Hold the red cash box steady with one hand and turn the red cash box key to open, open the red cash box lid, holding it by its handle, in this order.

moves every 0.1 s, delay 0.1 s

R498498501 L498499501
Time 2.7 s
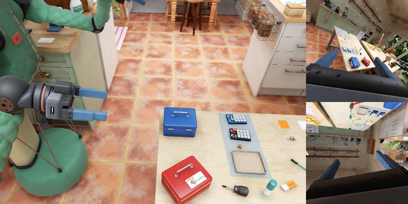C542 R468596355596525509484528595110e343684338 L481593536576517437446460426110e395671650

R502499501497498502500 L499500491499500501500
R509501502493494504500 L502503477497500504500
R515503502489491506500 L504506461495500506500e524512462
R517504501488490507500 L505508454494500507500e526515454
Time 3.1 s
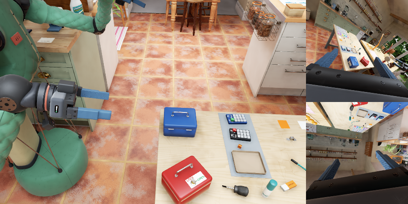C542 R472597355594531514475535591110e343678334 L482595527575518436448455427110e401673642

R518504502487489508500 L505509449493500508500e526515450
R518503503486489509500 L505509449493500508500e525513449
R517502503486489509500 L504509448493499508500e523512447
R517503503486489508500 L504508449493499508500e520512447
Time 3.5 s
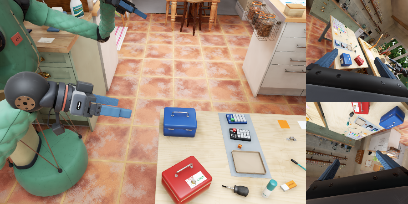C542 R481600356587546521457546577110e345662326 L485599506573520434455442432110e410678622

R517504502486488508500 L504508448493500508500e518511446
R517504502486489508500 L505508449494500508500e515510447
R518503502486489508500 L505509448494500508500e512510446
R517503502486489508500 L505508449493500508500e509509447
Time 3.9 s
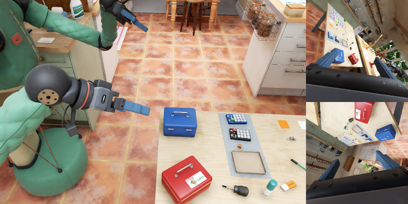C542 R489602356576560524440554559110e347642319 L487603483570523433462432438110e416682600

R515503501487490508500 L504508453493500507500e507508451
R512501501490491507500 L503506461495500506500e505506458
R510500502491492505500 L502505467496500505500
R508501500492493504500 L502504470496500504500
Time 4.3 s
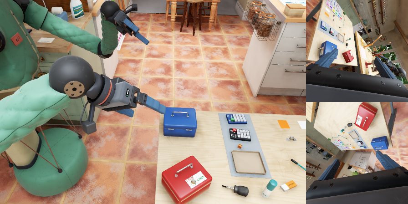C542 R495604356566571523427555541110e347615314 L489607465568524431469424443110e418685583

R506501499493495504500 L502503474496499504500
R505500499494495504500e494411505 L502502477497499504500e501503472
R505499501494495503500e501420510 L501503477497500504500
R507500501493494504460e509430514 L502504475496500504500
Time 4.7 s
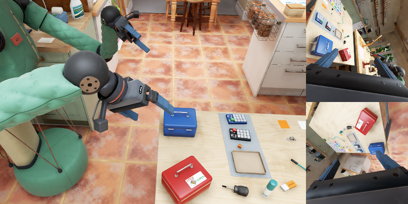C542 R499605355560577520421554530110e344584315 L490609454567525430474419447110e419686572

R510502501491492506460e519435519 L503505466495500505500
R515502500488490507460e530438524 L504507455494500507500
R517503500487489508460 L505509449494500508500
R517503500487489508460 L505508449494500508460e496499451
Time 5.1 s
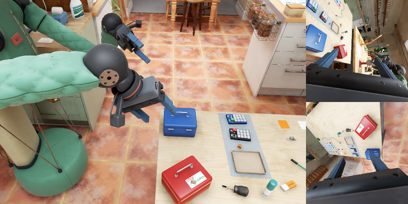C542 R505607355549586515413548511055e353560323 L492612437564526428483413453110e418687556

R517502500486489508466 L504507447493500507460e496496453
R516502500486489508500 L503507448493499507460e506485471
R516501500486489508500 L504507449493499508466e516473485
R517501500486489508500 L505507450493500508500e518469487
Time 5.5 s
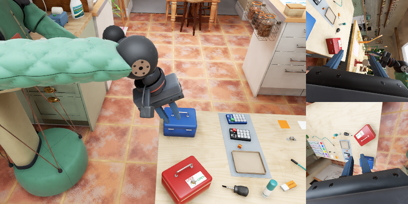C542 R513609354537593504408537487021e367547334 L494616414562526426493408462070e419681544

R518501499486489508500 L505507450493500508500e519465486
R518501498486489508500 L504507448493500508500e521459487
R517501498486489508500 L505508450494500508500e517461482
R517501498486489508500 L505507451494500508500e513462477
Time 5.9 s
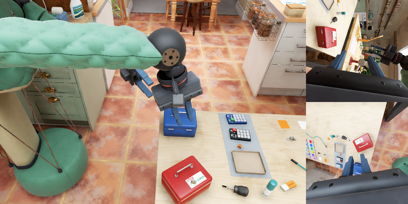C542 R521611353525596491408521467021e381539345 L497621392559526423504405470066e426667538

R517500498486489508500 L504506453494500507500e512462476
R516500498487490507500 L504504460495500505500e507468475
R517500500489492506500 L502504466496500504500e504473475
R516500500492494504500 L501502473e503475479
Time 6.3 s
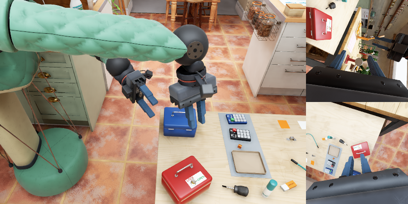C542 R530612352517596477413504451021e394536356 L499624374557526422513403477066e430655529

R509499500 L501501485e503481487
R502498500498499500500 Le501490492
hold
R498497502500500500500
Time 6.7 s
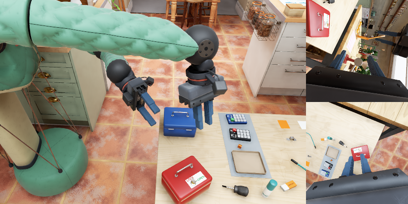C542 R532612351516595473414500449021e397536359 L500625370556526422513403478066e430651527

hold
hold
hold
hold
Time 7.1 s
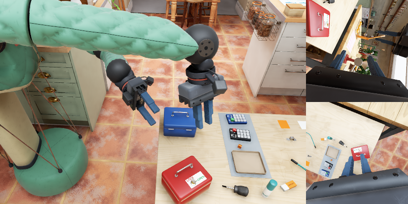C542 R533612352516595474414500449021e397536359 L500625370556526422513403478066e430651527

R497497501 L497497501
R496496501 L497496502
R496496501 L497496502
hold
hold
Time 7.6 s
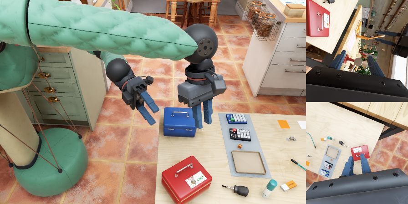C542 R532612351516595474414500449021e396536358 L499624370556526422513403478066e431650527

hold
L498499501
R498502502e512513504 L498503501e499503494
R498508502e512519504 L498508501e499508494
R498514501e512525504 L499514501e499514494
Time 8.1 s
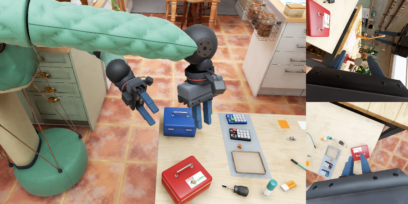C542 R532614352516595474414500449021e397538358 L499626370556526422513403478066e431653527

R499518500e512528504 L499518500e499517494
R499522501e512531504 L499523501e498521495
R498525501e512532503 L498525501e498523495
R498522502e512531503 L498523501e498522495
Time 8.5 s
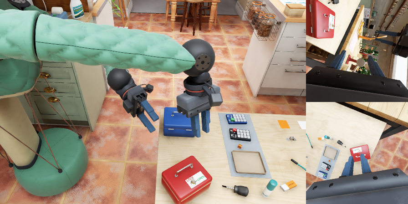C542 R532624352516595474414500449021e397547358 L499636370556526422513403478066e430662527

R498519501e512530504 L498520501e499520495
R498518501e512529504 L498518501e499519495
R498520501e512530504 L498520501e499520495
R498521501e512530504 L498521501e499520495
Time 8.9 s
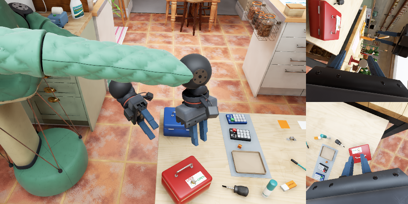C542 R532633352516595474414500449021e397556358 L499645370556526422513403478066e430671527

R499519501e512530504 L499520501e499520495
R499519501e512530504 L499519501e499520495
R498518501e511530504 L498518501e499519495
R498519501e511530503 L498519501e499520495
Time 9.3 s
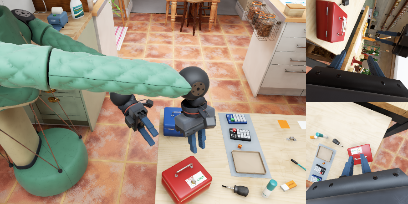C542 R532642351516595474414500449021e397565358 L499654370556526422513403478066e430680527

R498519501e511530503 L499520501e499520495
R498520501e511530504 L499520501e499520495
R499520501e511530504 L499520501e499520495
R499519502e511530504 L498520501e499521495
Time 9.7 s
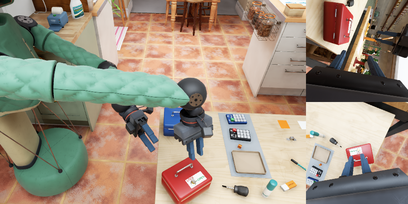C542 R532652352516595474414500449021e397574358 L499664370556526422513403478066e430689527

R498519501e511529503 L498520501e499520495
R498518501e511529503 L498519501e499519495
R498519501e511529503 L499519501e499520495
R499517501e511528504 L499517500e499518495
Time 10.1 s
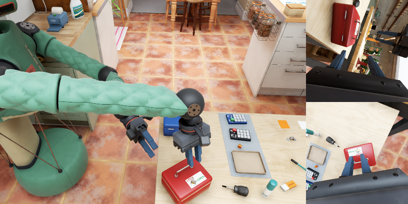C542 R532660352516595474414500449021e397583358 L499672370556526422513403478066e430698527

R499515501e510528504 L498515500e500518495
R499510501e510524504 L499509501e500513495
R498504501e510517503 L499504501
hold
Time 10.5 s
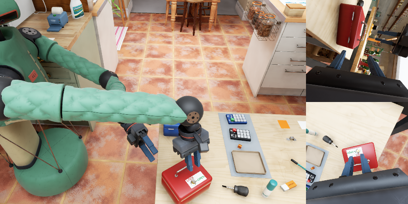C542 R532666351516595474414500449021e397590359 L499678370556526422513403478066e431704527

hold
hold
hold
hold
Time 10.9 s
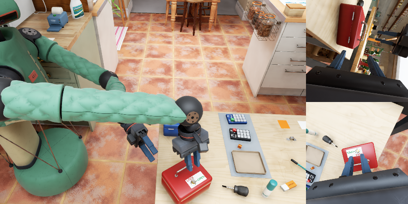C542 R532666352516595474414500449021e397590359 L499678370556526422513403478066e431704527

Le503492500
L498498501e508482505
Le511473508
Le511470508
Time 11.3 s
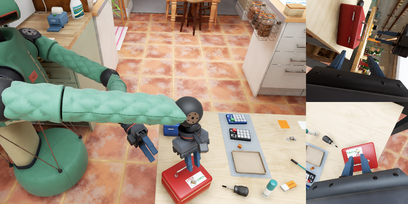C542 R532666352516595474414500449021e397590359 L499678370557526422513403478066e434698530

Le510469507
Le509469505
Le508468503
Le507468502
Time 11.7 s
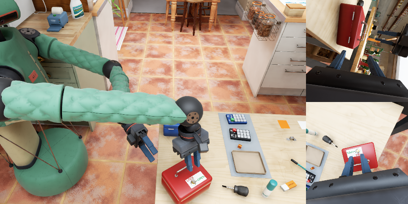C542 R532666351516595474414500449021e397590358 L499678370557526422513403478066e438685534

R499500500 L501501500e504474499
R500512497 L508512495e499488490
R501525493 L516524489500501501500
R502531491 L521529485
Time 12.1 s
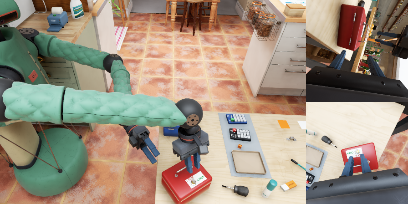C542 R532671350516595474414500449021e398592358 L503683367556526421514403478066e438679532

R502529493 L522525485
R501522496 L516517487
R500514498 L512510492
R499505500 L505503497
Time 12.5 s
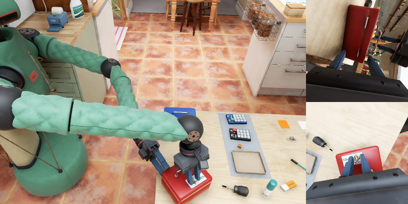C542 R534682347516595474414500449021e401596357 L511692361556526421514403478066e436681524

hold
hold
L498499500500500500480
hold
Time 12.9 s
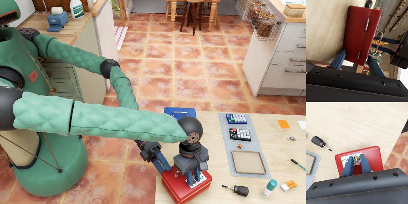C542 R534682347516595474414500449021e401596357 L512692361556526421514403478066e435681523

hold
hold
hold
hold
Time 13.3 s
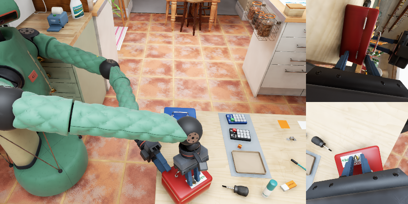C542 R533682347516595474414500449021e401597357 L512691361556525421513403479048e435681523

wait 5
R500498502
hold
hold
R498497500500500500479
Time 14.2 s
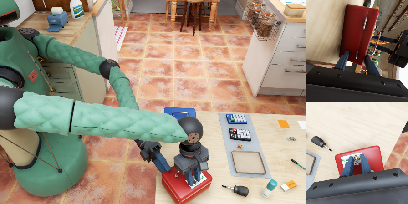C542 R534683348516595474414500449021e401597357 L512691361556525421513403479049e435681523

hold
hold
hold
R499498501
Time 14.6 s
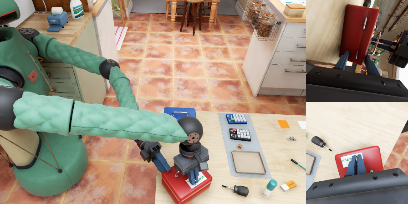C542 R534682347516595474414500449001e401597357 L512691361556524421513403479049e435681523

R499498501499504500500
R498498502499509500500
R498498502500514500500
R498498502500518500500
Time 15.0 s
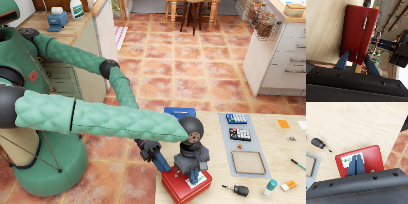C542 R534682347513595472410500456001e403596359 L512691361556524421513403480049e435681523

R498498502500520500500
R498498502499519500500
R498498502499519500500
R498498502500519500500
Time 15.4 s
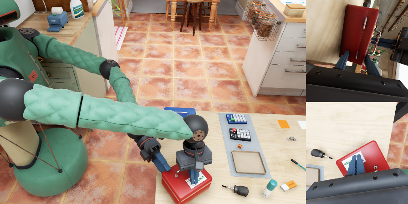C542 R533682347506595470402500482001e407594365 L512691361556524421513403480049e435681523

R498498502500520500500
R498498502500520500500
R498498502499520500500e520516511
R498498502499519500500e519522504
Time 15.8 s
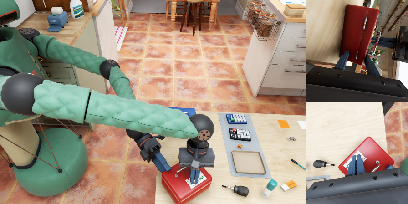C542 R533682347497595469400500510001e412595369 L512691361556524421513403480048e435681523

R498499502500519500500
R498499501500520500500
R498498502499520500500
R498498502499519500500
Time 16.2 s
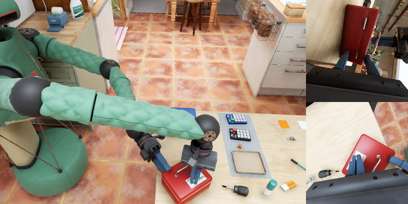C542 R533682347489595471407500536001e415598370 L512691361556524421513403480048e435681523

R498498502499520500500
R498498502500519501500
R498498502500520501500
R499498502499520500500
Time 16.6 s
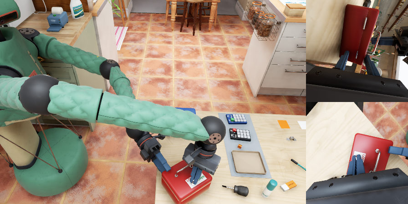C542 R533682348482595476420500560001e419600374 L511691361556524421513403480048e435681523

R498498502499520500500
R498498502499519500500e520522508
R498498502500518501500
R498498502500517501500
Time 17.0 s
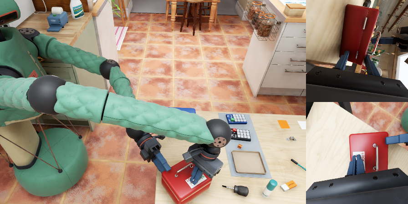C542 R533682348476595481439500580001e422604375 L511691361556524421513403480048e435681523

R499498502499512500500
hold
hold
R498498502500501501517 L499505501502500501518
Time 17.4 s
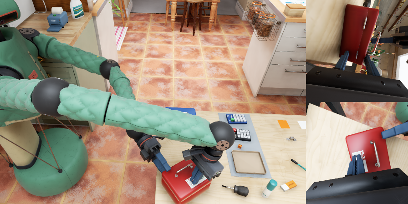C542 R533682348474595484450501587002e423604376 L512691361556524421513403480048e435681523

hold
hold
R498497501
hold
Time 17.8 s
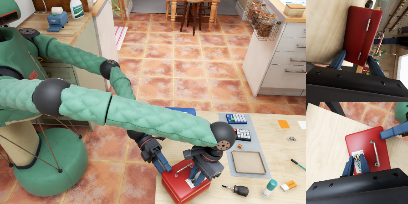C542 R534683348473595484451500587019e423604376 L512693361556526421514403478066e435681523

R498492501 L496497501502501496500
R499487501 L495497500505503492500
R500483501498500498500 L493497499507505488500
R499483501495500497500e505505503 L492497499508506485500
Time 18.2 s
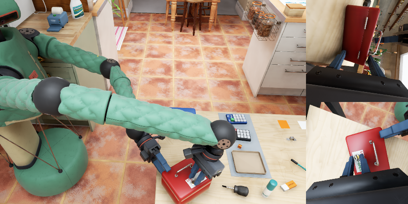C542 R534679348473595484451500587019e423602377 L511692361555525421506404473066e436678524

R498483502492500495500e502502500 L491498499509506484500
R499483502490500494500e500502498 L492498500510506485500
R499483505489500493500e499502497 L492498500510506485500
R497484507489500493500e499498499 L493498500509506484500
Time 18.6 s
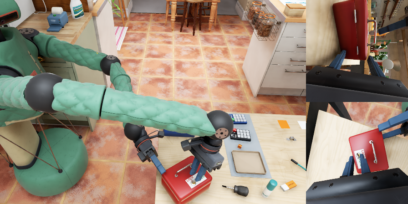C542 R534673348480594473451514586019e418598374 L508691360554523419482409462066e437672525

R495488509489499493500e499496500 L492500499509506484500
R494491511488499493500e499498498 L492500500509506484500
R494495513488500493500e499505494 L492499500509506485500
R494498513488500493500e501508494 L493500500510506485500
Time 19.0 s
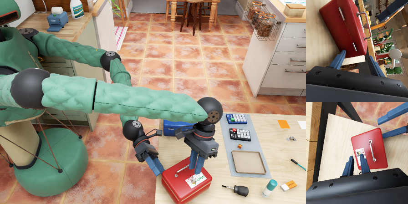C542 R532669352489590457453533582019e412593371 L505692360552521417458422454066e438667526

R494500512489500493500e502505498 L493501499510506484500
R493502512489499494500e503504500 L492501499509506484500
R494503512489499494500e505508499 L492502499509506485500
R494504512488500493500e507509500 L493502499509506485500
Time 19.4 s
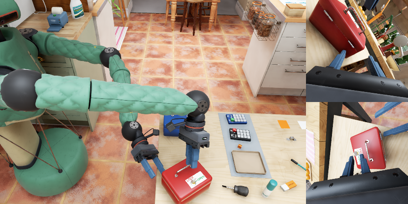C542 R530670357497582443456550575019e409592368 L503693359550521416438440449066e438661525

R495505510488500493500e508509501 L493503499509506484500
R496507510488499493500e510512500 L494504499509506484500
R497508507490500494500e511514501 L496504499509506485500
R497509504491500494500e512511505 L496505499510506485500
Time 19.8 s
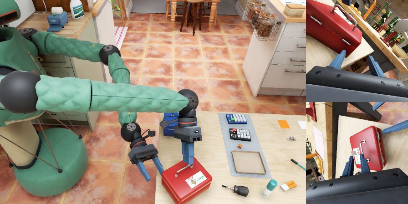C542 R529674361506571430462566564019e409593367 L501695358547521414423463448066e437657524

R499508501493500496500e513509508 L496506499510506484500
R500509500496500498500 L496505499509506484500
R501509498498500499500 L498505500508506486500
R502508496 L499505500507505488500
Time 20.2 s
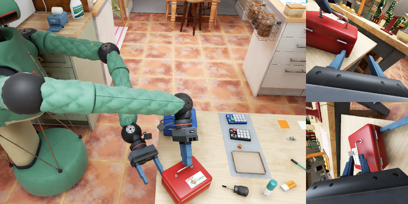C542 R529678361508565424465573559019e411595368 L500698357545522413413488452066e437654522

R501504497 L499502500505503492500
hold
hold
hold
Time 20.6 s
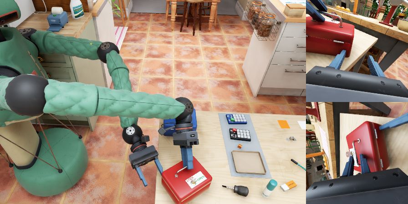C542 R530680360509565424465573558019e411595368 L500699357543523413410499455066e436653522

R499498501500500500481
hold
hold
hold
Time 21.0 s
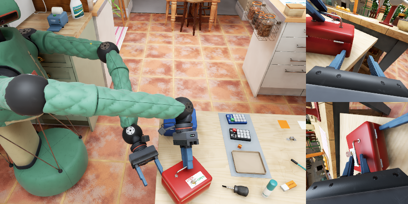C542 R530681360509565424465573558005e411595368 L500699357543523413410499455066e436653522

hold
R498495502
R497492503
R496489506
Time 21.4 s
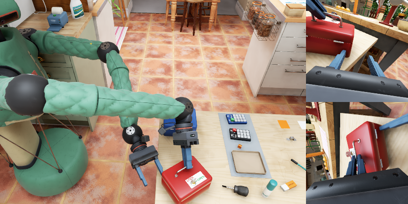C542 R530680360509565424465573558005e411595368 L500699357543523413411499455066e436652522

R494488509
R492488513500501500500
R490488516
R488491519e505507500
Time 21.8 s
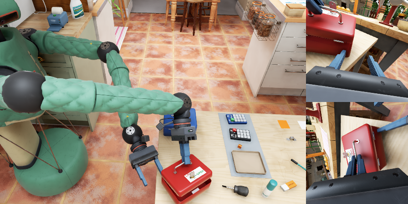C542 R527677364508565424465573559005e410592369 L500699357543523413411499455066e436652522

R487494521e505515492
R487499520e506516493
R487501520
R488504519
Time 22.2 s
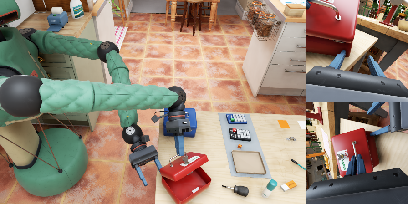C542 R523676372508564424465573558005e409594366 L500699357544523413411499455066e436652522

R489505517
R490507514501500499500
R492508512
R494508509
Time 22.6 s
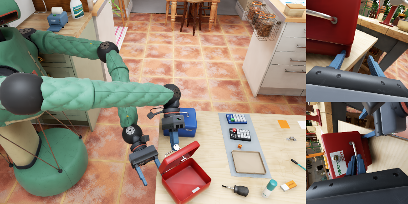C542 R519679378509564424465574558005e409593367 L500699357543523413411499455066e436652522

R495508508
R496507507
R496506505
R497503503500499500500
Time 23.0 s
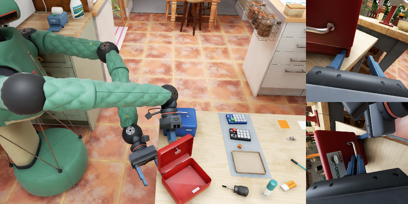C542 R517683381509564424465573558005e410594368 L500699357544523413411499455066e436653522

hold
hold
R499498500500500500510
R499499500
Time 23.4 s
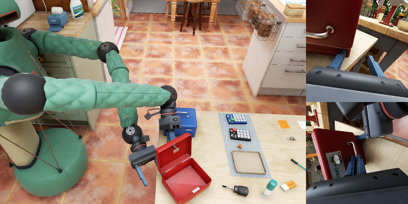C542 R517683381509564424465573558008e410594368 L500699357543523413411499455066e436653522

hold
hold
hold
R498493506 L496498503
R498487513 L490497507
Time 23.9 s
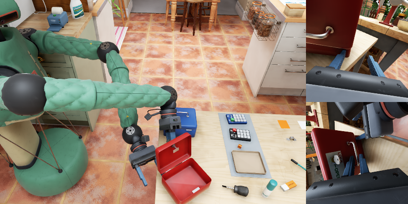C542 R517683381509564424465573558015e410594368 L499699357543523413411499455066e436652522

R497477522e508498511 L483496512
R497468530500500500540e507494514 L476494514
R498462533500500500540e507490518 L470494513
R499458532500500500540e507488520 L467494511500500500540
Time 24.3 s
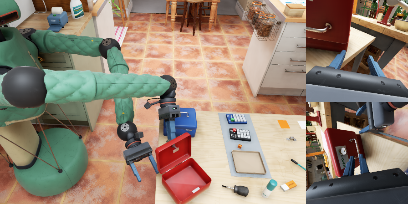C542 R517672392509564424465573558034e410589373 L491698363544522413411499455066e439649529

R500460527500500500540 L468495508500500500540
R501465521500500500540 L472495506500500500540
R502474514500500500540 L479497503500501500540
R500487507500500500527 L490498502
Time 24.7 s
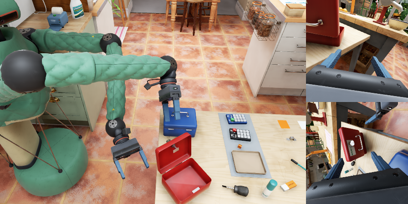C542 R518658401509565424465573558101e410582378 L480696365543522413411499455110e439645533

L497498501500500500500
hold
hold
L499498501
R499497501
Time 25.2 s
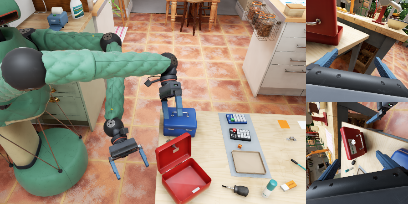C542 R518657401509565424465573558109e410582379 L479697365543523413411499455110e439645533

hold
hold
hold
hold
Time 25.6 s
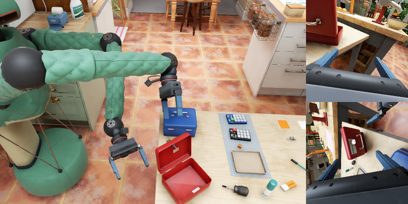C542 R518657401509565424465573558109e410582379 L479697365543523413411499455110e439645533

hold
hold
hold
hold
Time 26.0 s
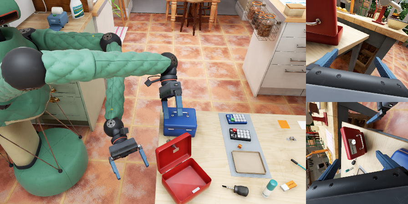C542 R518657401509565424465573558109e410582379 L479697365543523413411499455110e439645533

done
